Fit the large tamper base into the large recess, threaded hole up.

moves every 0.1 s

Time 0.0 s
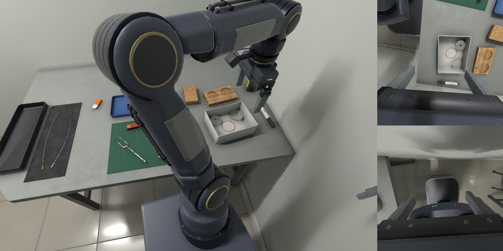C555 R595601257500600500524500403110e556532190 L545601347500600500476500597110e482533300

R499499499 L499499499500500500460
L501504504500504500460
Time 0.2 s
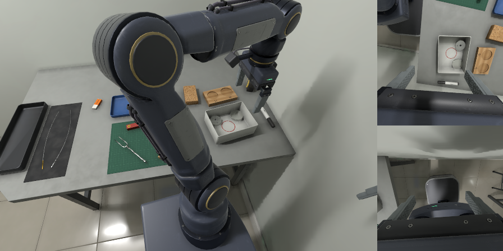C555 R595601256500600500524500403110e556532190 L545601347500600500476500597110e482533300

L503511511500510500460
L505515516500515500460
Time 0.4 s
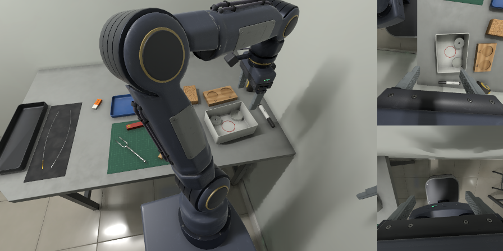C555 R595601257500600500524500403110e556532190 L546604350500600499485500599080e484533302

L505517518500517500460
L505518518501517500460
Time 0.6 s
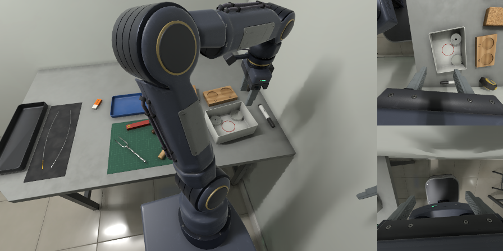C555 R595601257500600500524500403110e556532190 L547608354500600499499501600052e488533305

L505518518501517499460
L506517519500517499472
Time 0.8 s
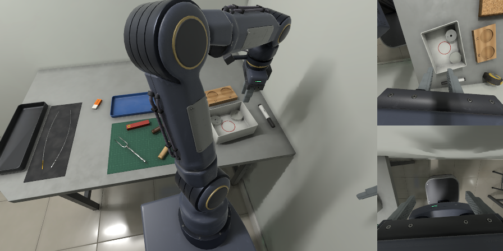C555 R595601257500600500524500403110e556532190 L548612358500600500512500599023e491533307

L506518519500517500500
L505518518501517500500
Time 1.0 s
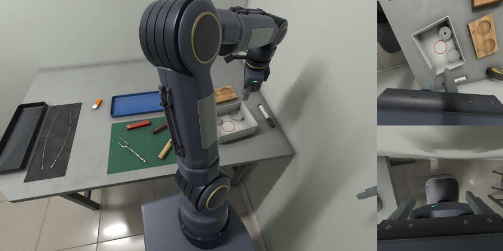C555 R595601256500600500524500403110e556532190 L550617363500600499524501597016e496533310

L505518518501518500500
L504519517501517500500
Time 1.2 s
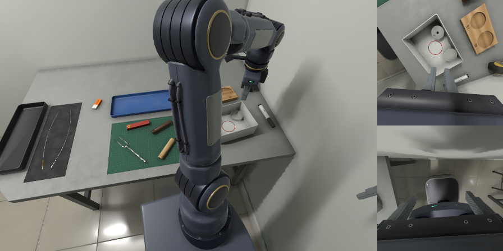C555 R595601256500600500524500403110e556532190 L551621367500600500537501593016e500534313

L505520516501517500500
L504522514500517499500
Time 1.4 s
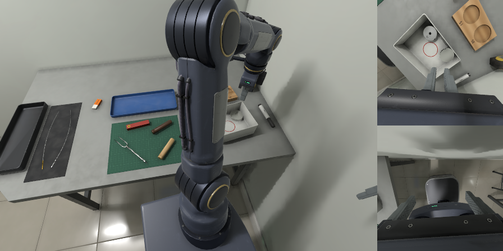C555 R595601256500600500524500403110e556532190 L553626370500600500549500587016e504534316

L503523512500518499500
L502524510501517500500
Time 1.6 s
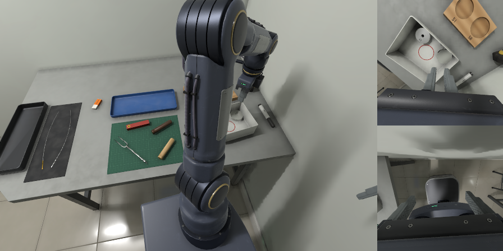C555 R595601256500600500524500403110e556532189 L553631373500600500560500580016e508536319

L502525507501517500500
L502526504500513500500
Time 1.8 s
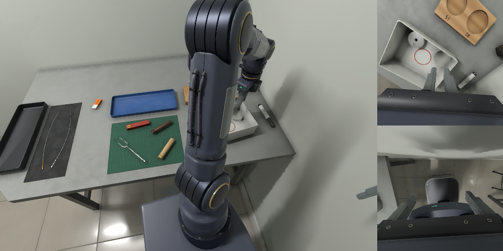C555 R595601256500600500524500403110e556532189 L554637375500600500569500572016e511537322

L501525502500507499500
L500519500
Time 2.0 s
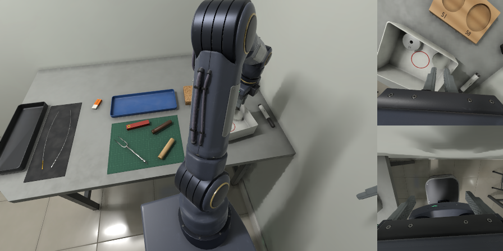C555 R595601256500600500524500403110e556532189 L554643375500600499572500569016e513539324

L499508499501500500500
hold
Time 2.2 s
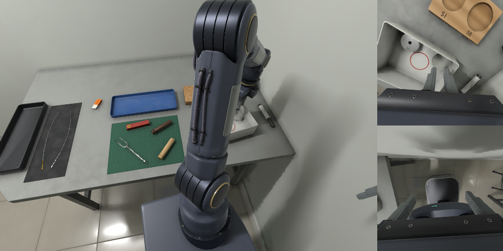C555 R595601256500600500524500403110e556532189 L554644375500600500572500569016e514539325

hold
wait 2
L499498499
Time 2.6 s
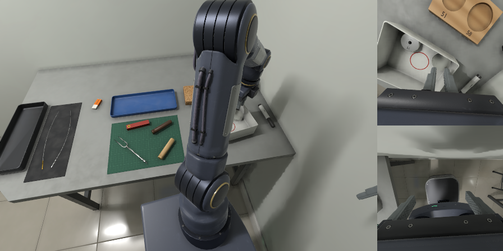C555 R595601256500600500524500403110e556532189 L554644375500600500572500570016e514539325

L499498498
L499498498
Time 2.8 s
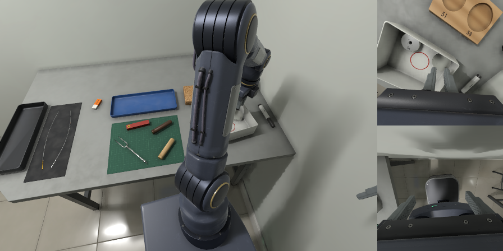C555 R595601256500600500524500403110e556532189 L554643375500600500572500570016e514539325

hold
hold
L499500499
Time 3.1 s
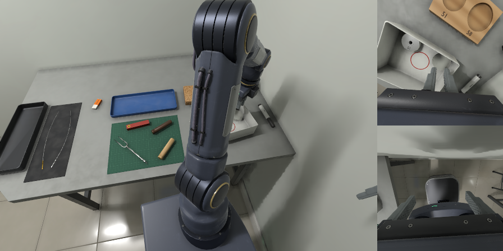C555 R595601256500600500524500403110e556532189 L554643375500600500572500570016e514539325

L499507499
L499515499
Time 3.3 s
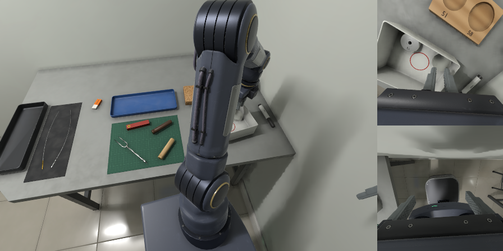C555 R595601256500600500524500403110e556532189 L554646375500600500572500570016e514539325

L499522499
L499525499
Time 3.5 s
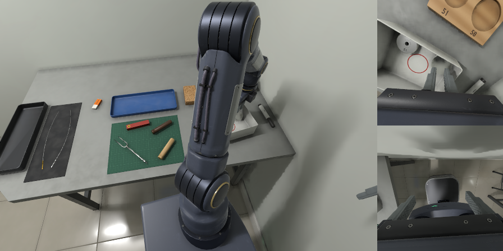C555 R595601256500600500524500403110e556532189 L554651375500600500572500570016e516541327

L499524499
L499520498
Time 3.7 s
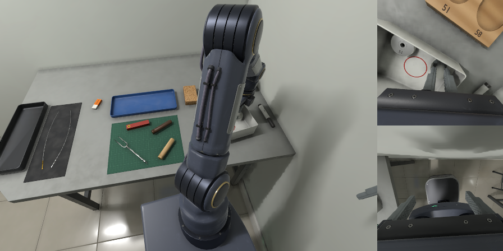C555 R595601256500600500524500403110e556532189 L554656375500600500572500570016e519542330

L499514498
L499509498
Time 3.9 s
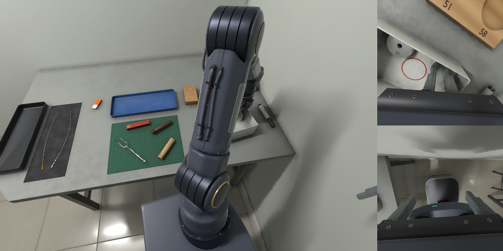C555 R595601256500600500524500403110e555532189 L554659375500600500572500570016e520544331

L495504495
L491503491
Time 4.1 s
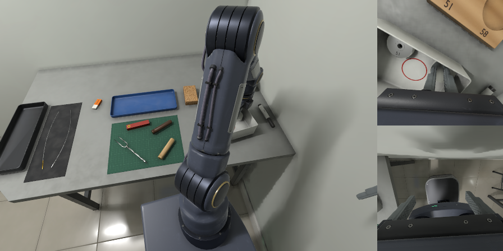C555 R595601256500600500524500403110e556532190 L553659374500600501572499570016e520544331

L487503487
L486503486
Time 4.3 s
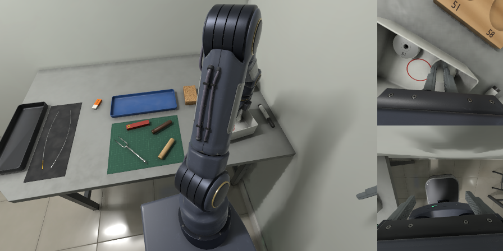C555 R595601256500600500524500403110e556532190 L551659372501600501572499570016e518542330

L486503486
L488502488
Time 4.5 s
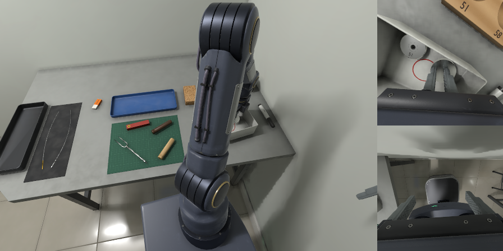C555 R595601257500600500524500403110e556532190 L548659369501600501572499570016e517541329

L492497493
L497492497
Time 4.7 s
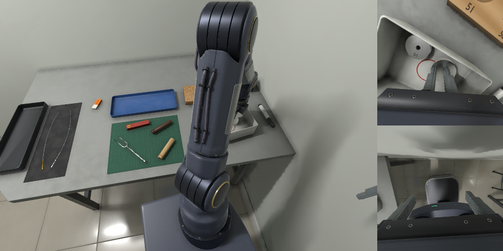C555 R595601256500600500524500403110e556532189 L547658368500600500572500570016e516541328

L500491500
hold
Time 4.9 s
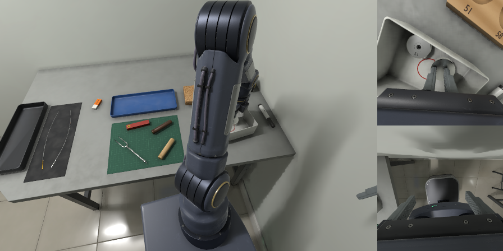C555 R595601256500600500524500403110e556532190 L547657369500600500572500570016e515540327

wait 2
L499499499500500500540
L499499499500500500540
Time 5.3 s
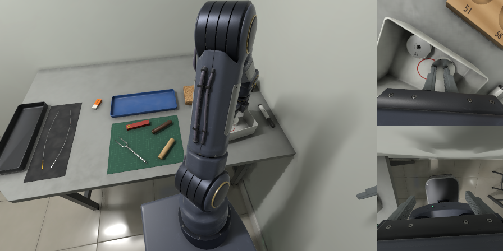C555 R595601256500600500524500403110e556532189 L547657368500600500572500570016e515540327

L499499499500500500540
L500499499500500500540
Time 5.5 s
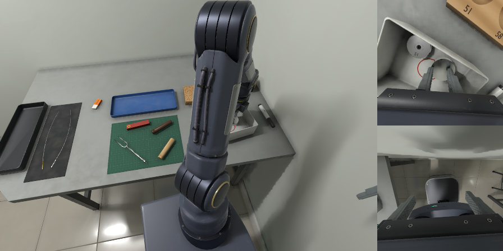C555 R595601256500600500524500403110e556532189 L547657368500600500572500570037e515540327

L500499499500500500534
hold
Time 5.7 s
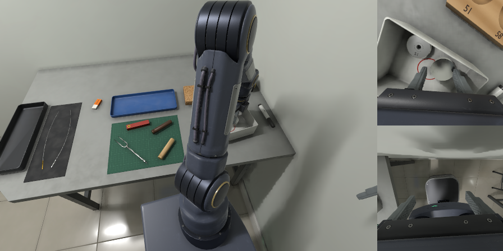C555 R595601256500600500524500403110e556532189 L547657368500600500572500570059e515540327

hold
hold
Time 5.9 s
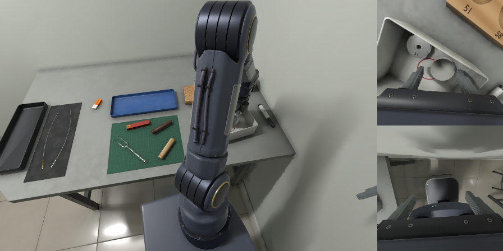C555 R595601256500600500524500403110e556532189 L547657368500600500572500570071e515540327

L500502500
L502507502
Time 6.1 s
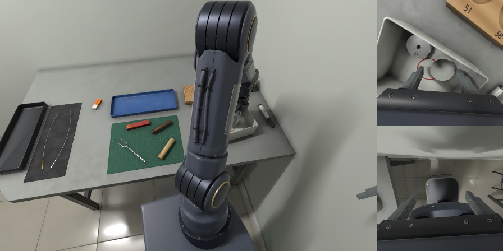C555 R595601256500600500524500403110e556532189 L547657369500600500572500570071e515540327

L503510502
L501510500
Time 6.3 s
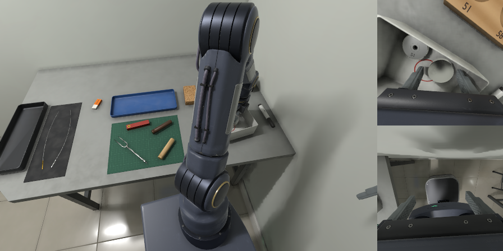C555 R595601256500600500524500403110e556532189 L548660369500600500572500570071e517541329

L500506499
L499502499
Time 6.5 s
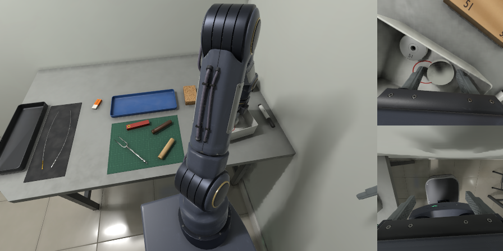C555 R595601256500600500524500403110e556532189 L548661369500600500572500570071e518542330

hold
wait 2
L500499499500500500460
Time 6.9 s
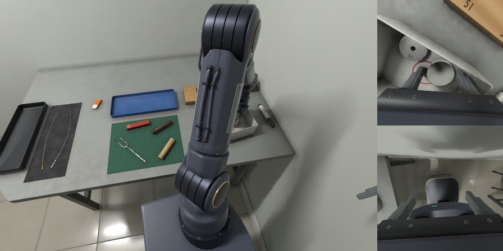C555 R595601256500600500524500403110e556532189 L548662369500600500572500570071e518542330

L500499499500500500460
L500499499500500500460
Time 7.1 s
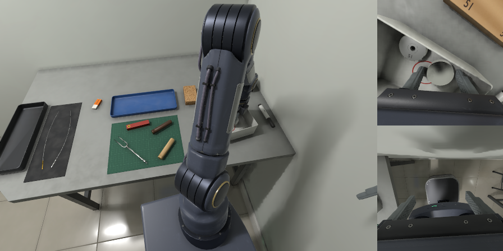C555 R595601256500600500524500403110e556532189 L548662369500600500572500570069e518542330

L499499499500500500460
L499499499500500500490
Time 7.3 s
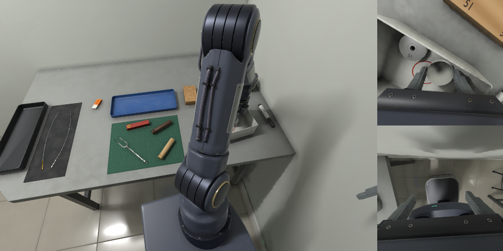C555 R595601256500600500524500403110e556532189 L548661369500600500572500570058e518542330

L499499499501500500490
L499499499501500500490
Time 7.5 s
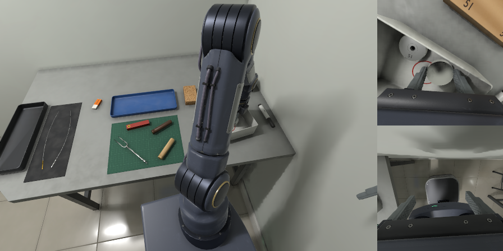C555 R595601256500600500524500403110e556532189 L548661369500600500572500570058e518542330

hold
hold
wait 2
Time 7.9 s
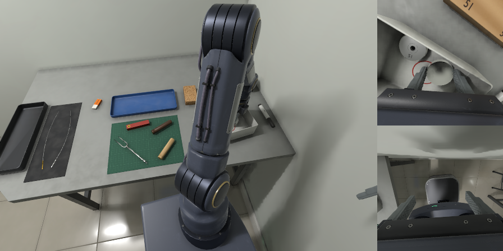C555 R595601256500600500524500403110e556532189 L548661369500600500572500570058e518542330

R493502510505500500460 L499496499
R486504523509500501460 L499492499
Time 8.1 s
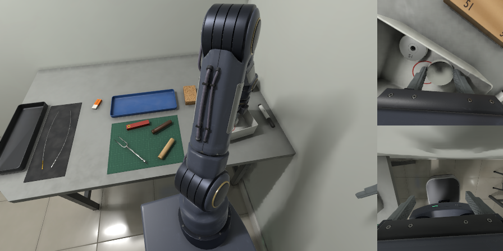C555 R594601258500600502524502403110e555532189 L548661369500600500572500570058e517542329

R479505533513501501460 L500487499
R475507541517501502500 L500484499
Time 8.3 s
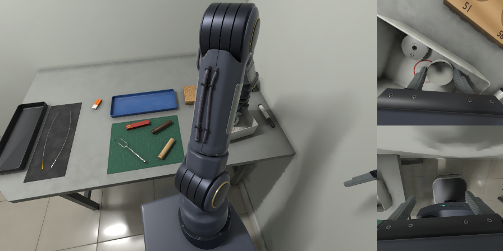C555 R590602265499599511524511403103e555532190 L548659369500600500572500570058e516541328

R473507544518501502460 L500479499
R473506544518501502460 L500475499499501499500
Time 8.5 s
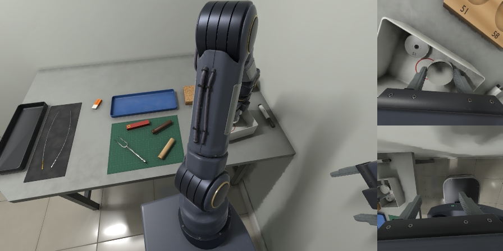C555 R586604273498598521523521405082e555532191 L548656369500600500572500570058e515540326

R473506544519501502460 L500475499497503498500
R472506545519501502500 L499475499495506496500
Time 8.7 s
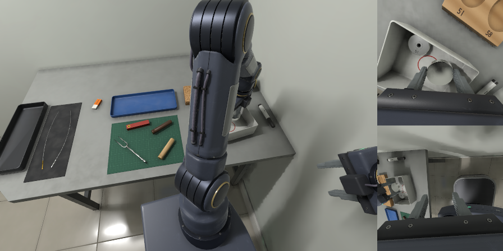C555 R579606285497593537522536409046e555532192 L548650369501600498573500568058e512538324

R472506545519501502500 L499475499494507495500
R473505544518501502500 L500476499494507496500
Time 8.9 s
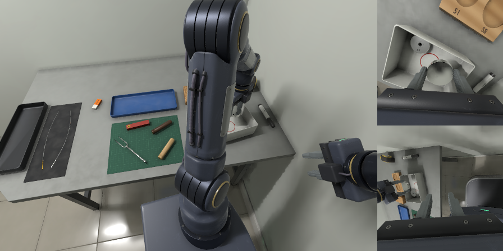C555 R574607295496587549521548415034e555532195 L548645369505600494577501564058e510537323

R474504544518501502500 L500477498494508496500
R473505545519501502500 L500476497494508496500
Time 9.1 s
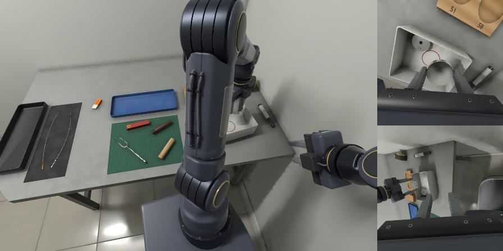C555 R568608305495580559519559422034e556533199 L548640369507599489580501559058e508537322

R474505544519501501500 L499476497494507495500
R473504544519501501500 L499475497494507495500
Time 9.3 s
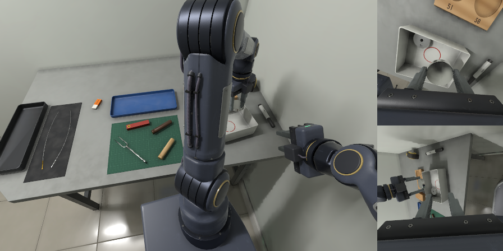C555 R563610315495572570519569430034e557534204 L548635369509598484584501555058e507537321

R475505545519501502500 L499476496494508496500
R477506545519501502500 L500476495494508496500
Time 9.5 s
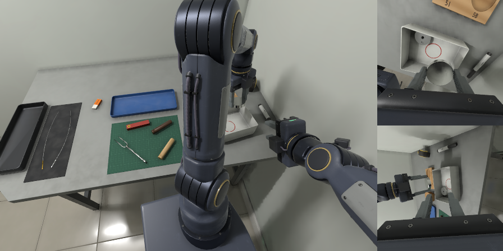C555 R558611325495562579517578440034e559537210 L548630368511597479587501550058e506536321

R481506545519501502500 L500479496494506496500
R483506546518501502500 L499481496495505497500
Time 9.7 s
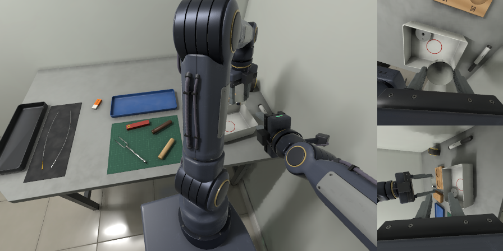C555 R554613335495550586516586451034e562541218 L548625367513596474589500545058e506536320

R487508547517501502500 L500485496496504497500
R489509546514501501500 L500489496497503498500
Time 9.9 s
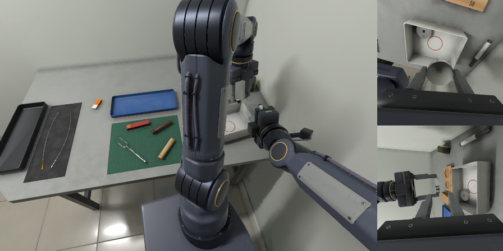C555 R551614346495539592514591462034e566548228 L548622367514595470591500542058e506536320

R491511545509500500500
R493512542 L499497499
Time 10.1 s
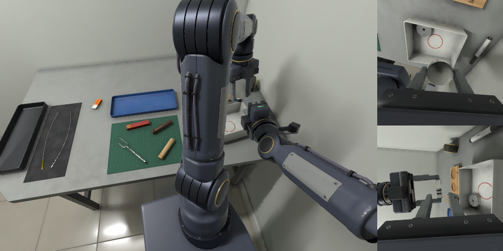C555 R549617356495533594514594468034e567555236 L548621366514594469591500541058e506536320

R496510533 L499498499
R498507523
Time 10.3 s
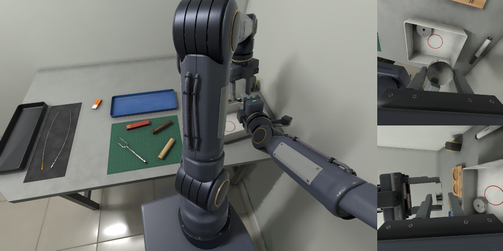C555 R548620363495533594514594468034e565560242 L548621366514594469591500541058e506536320

R499503511
hold
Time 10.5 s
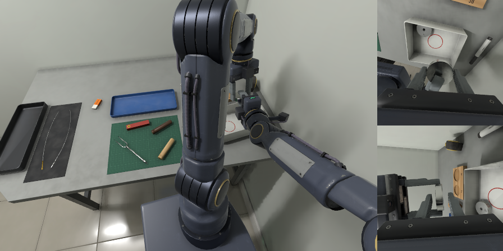C555 R548621367495532594514594469034e565562245 L548621366514594469591500541058e506536320

hold
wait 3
R499498498
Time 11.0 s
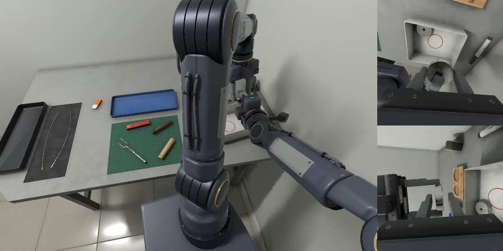C555 R548621367495532595514594469034e565562245 L548621366514594469591500541058e506536320

hold
hold
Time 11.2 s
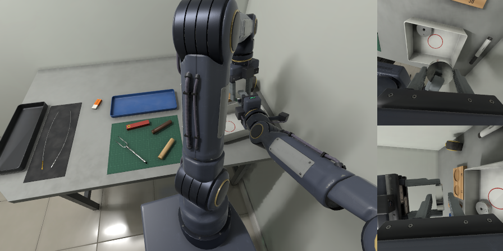C555 R548620366495532595514594469034e565561245 L548621366514594469591500541058e506536320

hold
R499499499500500500466
hold
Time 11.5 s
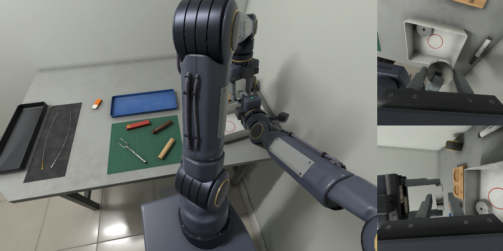C555 R548620366495532595514594469033e564561245 L548621366514594469591500541058e506536320

hold
hold
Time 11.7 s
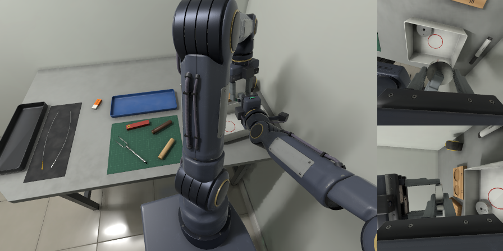C555 R548620366495532595514594469014e564561245 L548621366514594469591500541058e506536320

hold
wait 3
L499499499500501500520
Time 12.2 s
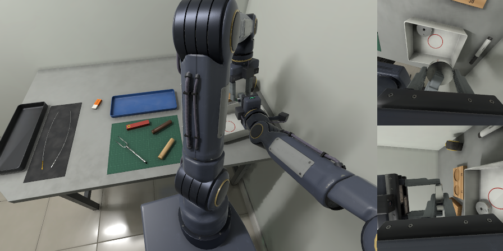C555 R548620366495532595514594469014e565561245 L548621366514594469591500541058e506536320

hold
hold
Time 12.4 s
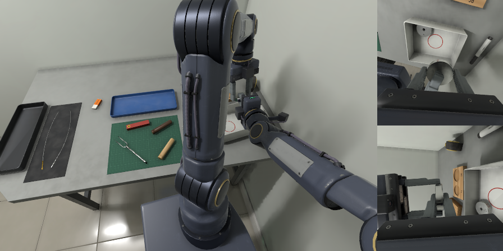C555 R548621366495533594514594468014e564561245 L548621366514594468591500541063e506536320

hold
L500499498
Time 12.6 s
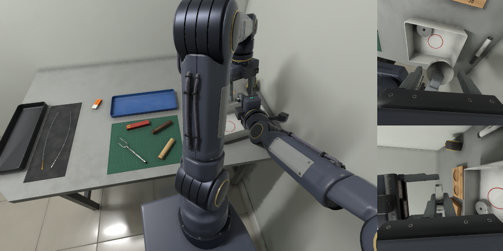C555 R548621366495533594514594468014e564561245 L548621366514594469591500540078e506536320

hold
R500498498500504511500
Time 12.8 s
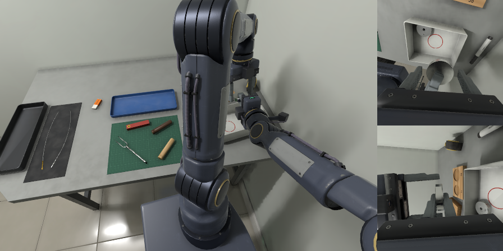C555 R548621366495533594513594468014e564561245 L549621366514594469591500540078e506536320

R500498498499511531500 L499498499
R500499499497516545500
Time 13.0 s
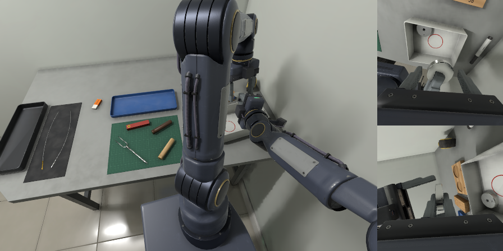C555 R548621366496532595482593467014e567563244 L548621366514594469592500540078e506536320

R499498499497516549500
R499498499497516549500e518514499 L499498499
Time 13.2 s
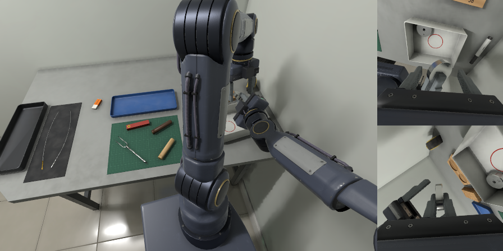C555 R548621366495533594446578470014e571565244 L548621366514594469592500540078e506536320

R500499498497517549500
R499498499497517548500 L499498499
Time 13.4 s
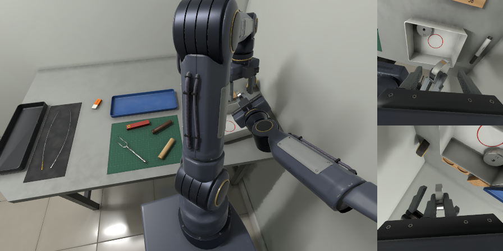C555 R548620366495533594418552478014e574568244 L548620366514594469591500540078e506536320

R499499499497517549500 L500498499
R499498499498517549500 L500498499
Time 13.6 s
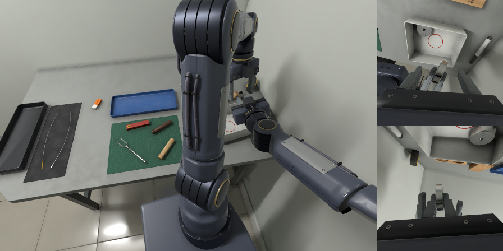C555 R548620367495533594402518489014e579572243 L548620366514594469591500540078e506536320

R499498498498516548500
R499498498497516548500 L499498499
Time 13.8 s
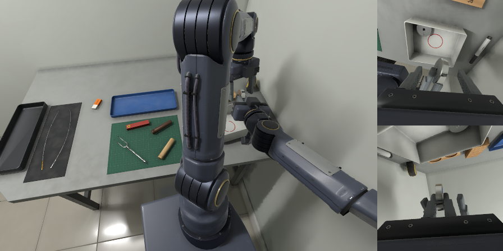C555 R548620366495532594402481501014e584579243 L548620366514594469592500540078e506536320

R499498499497517549500
R499499499497517548500
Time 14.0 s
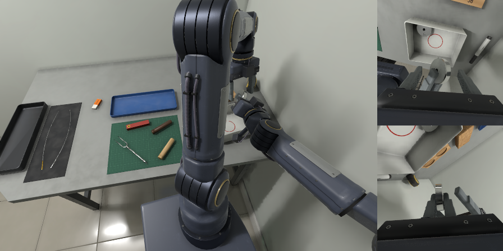C555 R548620366496533594416447514014e588586243 L548620366514594469592500540078e506536320

R499499499497517549500
R499498499498516549500
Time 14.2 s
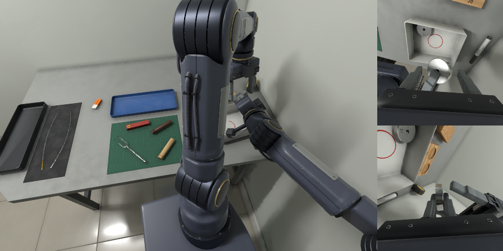C555 R548620366495533594443422525014e590595244 L548620366514594469591500540078e506536320

R499498499498517549500
R500499499498513538500
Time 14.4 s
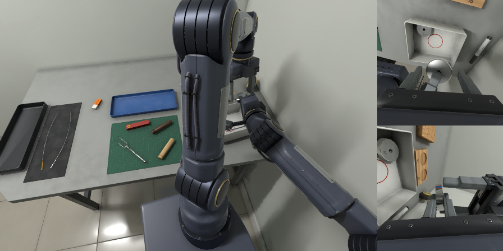C555 R548620366495533594477408531014e592604244 L548620366514594469591500540078e506536320

R499499499499506518500
hold
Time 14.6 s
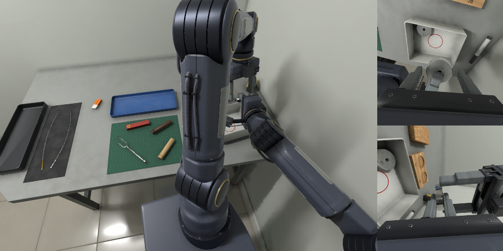C555 R548620367495533594487406532014e592608244 L548620366514594469591500540078e506536320

R498498498
hold
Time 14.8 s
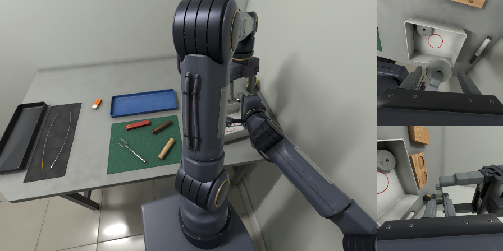C555 R548620366495533594487406532014e592608245 L548620366514594469591500540078e506536320

L499499499500500499460
L497500499500500499460
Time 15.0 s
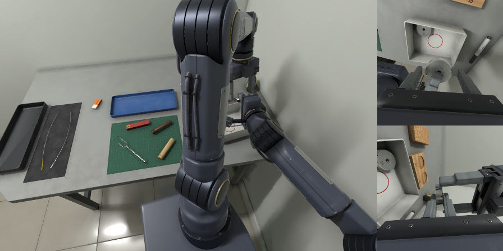C555 R548620366495533594486406532014e592608245 L548620366514594468591500540078e506536320

L496500499500500500460
hold
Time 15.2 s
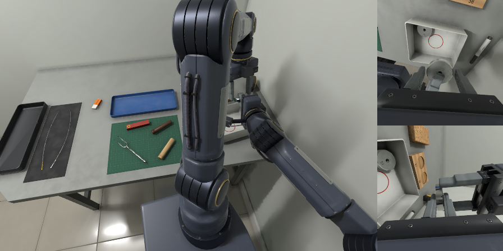C555 R548620366495533594486406532014e592608245 L548620366514594468592500540059e506536320

L499499499501500500460
L499499499501500500490
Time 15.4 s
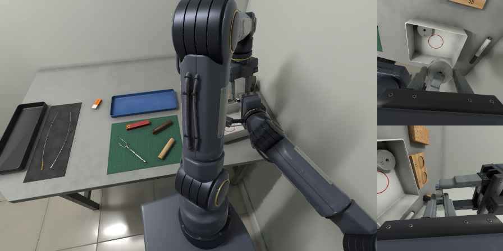C555 R548620366495532594486406532014e592608245 L548620366514594469591500540058e505536320

L499499499500500500490
L499499499500500500490
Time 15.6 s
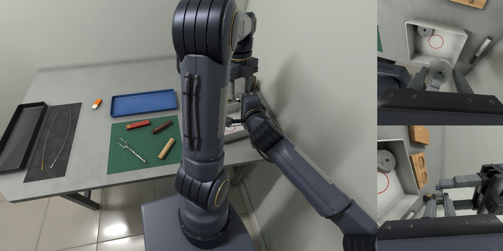C555 R548620366495533594486406532014e592608245 L548620366514594468592500540058e505536320

hold
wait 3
R500499499501500500522
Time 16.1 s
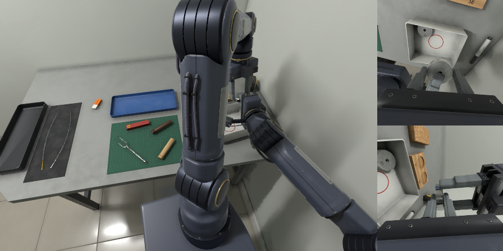C555 R548620366495533594486406532014e592608245 L547620366514594469591500540058e505536320

hold
hold
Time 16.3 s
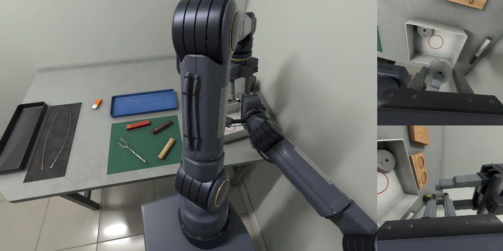C555 R548621367495532595486406531014e592608245 L548620367514594469591500540058e505536320

R500498498
hold
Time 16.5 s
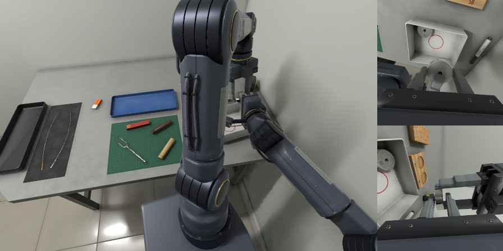C555 R548620366495532595486406531031e592608244 L547620367514594469591500540058e505536320

hold
R499498494
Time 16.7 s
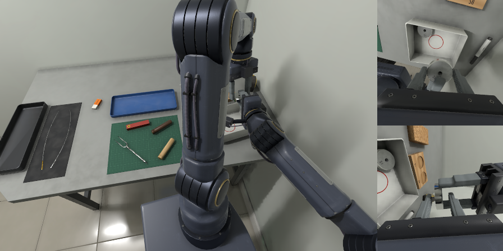C555 R548620366495532595486406531036e592608244 L547620367514594469591500540058e505536320

R499495486
R500493482 L500500504501500500500
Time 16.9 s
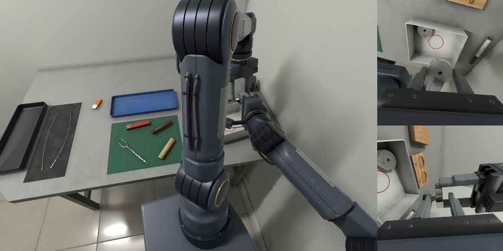C555 R548620365495532595486406531036e594608243 L547620366514594469591500540058e505536320

R501494483 L500503513502501501500
R500496489 L499507526504503502500
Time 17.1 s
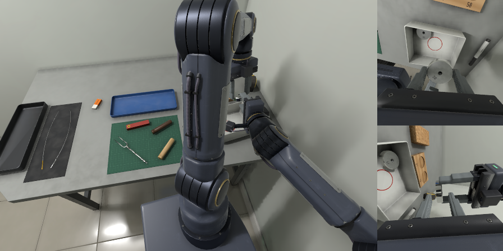C555 R548618360495532595486406531036e596608241 L548621369513595470592500540058e507537322

L498511539507504502500
L498514547509505502500
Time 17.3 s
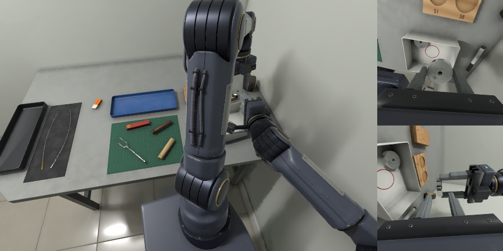C555 R548618359495532595486406531036e596607240 L548624378511596474593500537058e510539326

L499515550509506503500
L499516551509506503500
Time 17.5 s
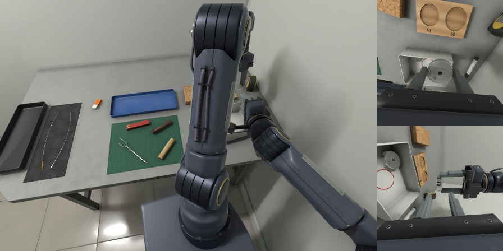C555 R548618359495532595486406531036e596607240 L548628389508598480595499533058e515544332

L499518549509506503500
L499524545509505503500
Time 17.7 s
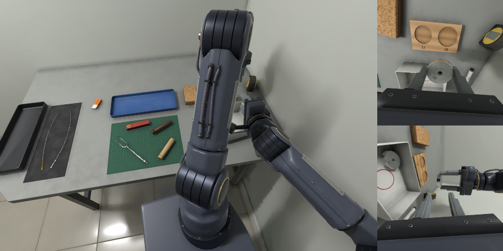C555 R548618359495532595486406531036e596607240 L548632400504599486596500528058e519549338

L500530536508504502500
L499532524505503501500
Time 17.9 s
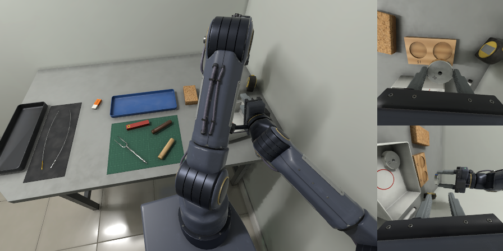C555 R548618359495532595486406531036e596607240 L548637406503599490597500526058e522554343

L499527510
L499517502501500500500
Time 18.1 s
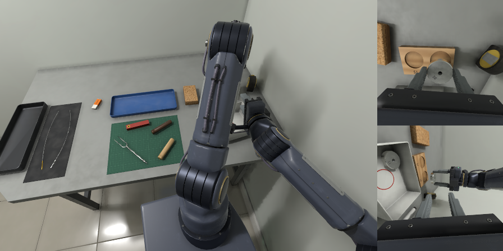C555 R548618359495532595486406531036e596607240 L548645411502600492597500524058e523558346

hold
L500499499501500500500
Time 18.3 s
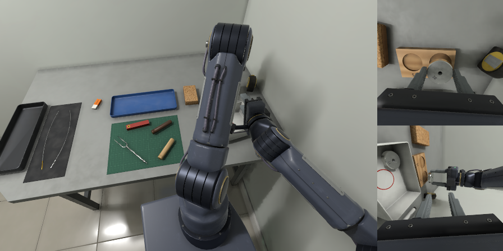C555 R548618359495532595486406531036e596607240 L548647411502600493597500524058e523558346

hold
hold
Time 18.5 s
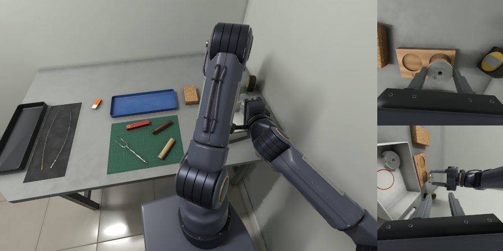C555 R548618359495532595486406531036e596607240 L548647411502600493597500524058e523558346

L499505499
L500512498
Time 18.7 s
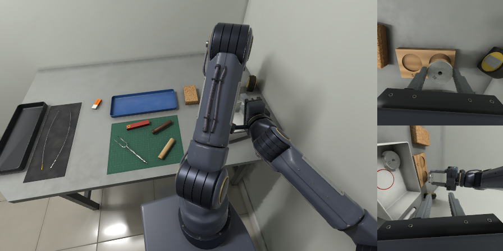C555 R548618359495532595486406531036e596607240 L548648411502600494597500524058e523558347

L500515498
L500513499
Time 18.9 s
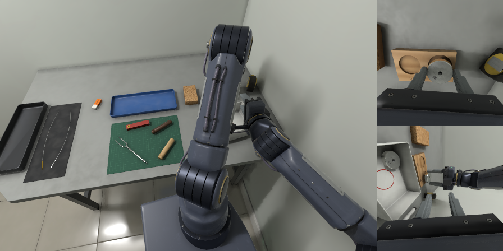C555 R548618359495532595486406531036e596607240 L548652411502600493597500524058e524560348

L499508500
L499503501
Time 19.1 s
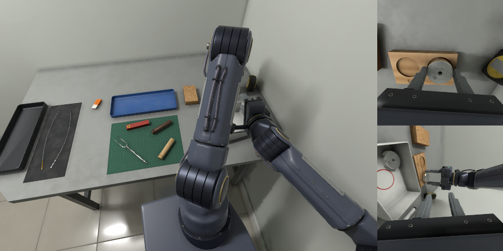C555 R548618359495532595486406531036e596607240 L548655411502600493597500524058e524561348

L499501501
L499501500
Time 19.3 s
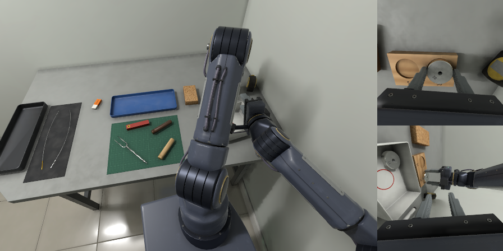C555 R548618359495532595486406531036e596607240 L548656412502600493597500524058e524562349

L499502499504500501500
L499502498507500502500
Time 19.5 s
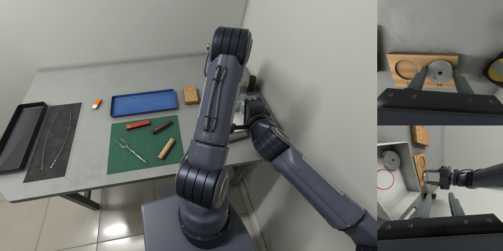C555 R548618359495532595486406531036e596607240 L548657412501600495597500524058e524561348

hold
L500500498
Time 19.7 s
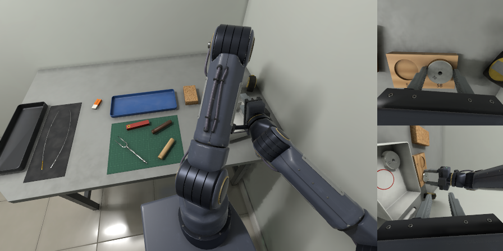C555 R548618359495532595486406531036e596607240 L548657412501600500597500524058e525559347

L499500499501500500500
hold
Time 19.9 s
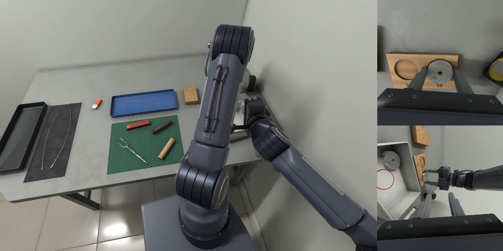C555 R548618359495532595486406531036e596607240 L548657412500600500597500524058e525559347

hold
L499500499500500500520
hold
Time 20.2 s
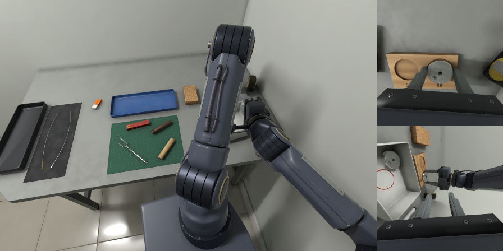C555 R548618359495532595486406531036e596607240 L548657412500600500597500524058e525559347

hold
hold
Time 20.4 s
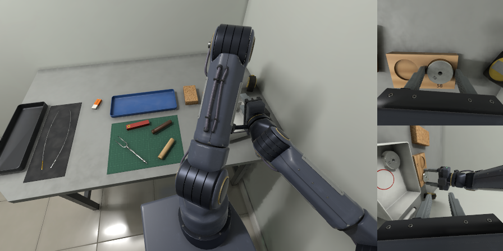C555 R548618359495532595486406531036e596607240 L548657412500600500597500524073e525559347

hold
hold
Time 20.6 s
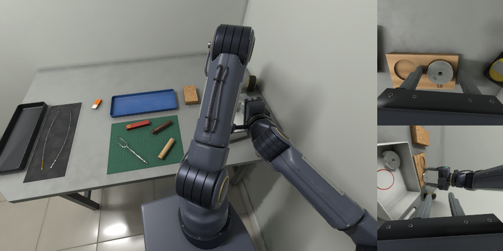C555 R548618359495532595486406531036e596607240 L548657412500600500597500524078e525559347

L500496499
L500488499
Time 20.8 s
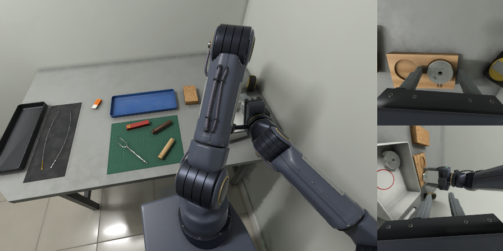C555 R548618359495532595486406531036e596607240 L548656412500600500597500524078e525559347

L499478499
L499466498
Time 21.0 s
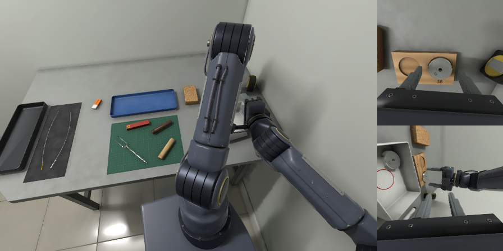C555 R548618359495532595486406531036e596607240 L548651412500600500597500524078e524557346

L500457499
L500457499
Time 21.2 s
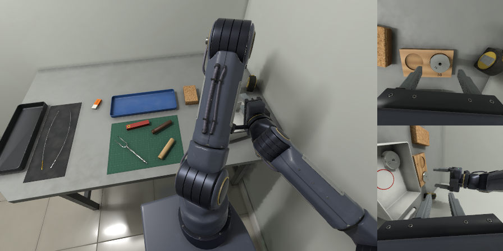C555 R548618359495532595486406531036e596607240 L548641412500600501597499524078e523554343

L499466498
L499481499
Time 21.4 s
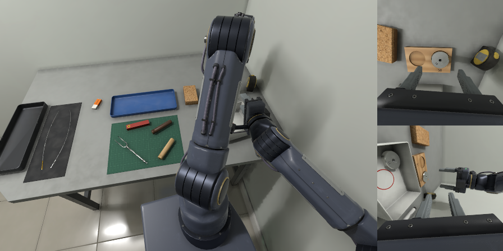C555 R548618359495532595486406531036e596607240 L548635412500600501597499524078e521552341

L499493499
hold
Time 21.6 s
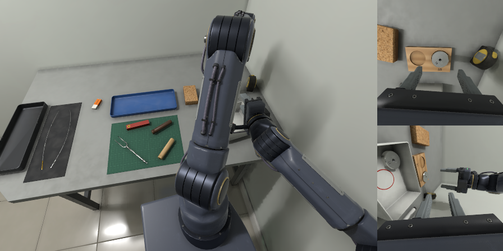C555 R548618359495532595486406531036e596607240 L548634412500600500597500524078e521552341

hold
hold
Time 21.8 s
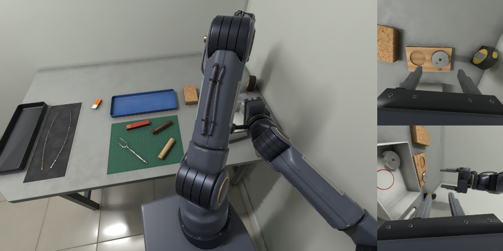C555 R548618359495532595486406531036e596607240 L548634412500600500597500524078e521552341

hold
hold
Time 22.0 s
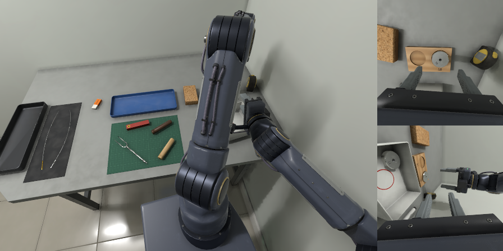C555 R548618359495532595486406531036e596607240 L548634412500600500597500524078e521552341

hold
hold
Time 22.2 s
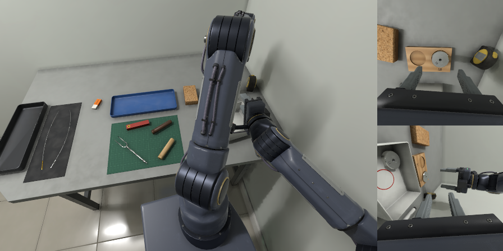C555 R548618359495532595486406531036e596607240 L548634412500600500597500524078e521552341

done
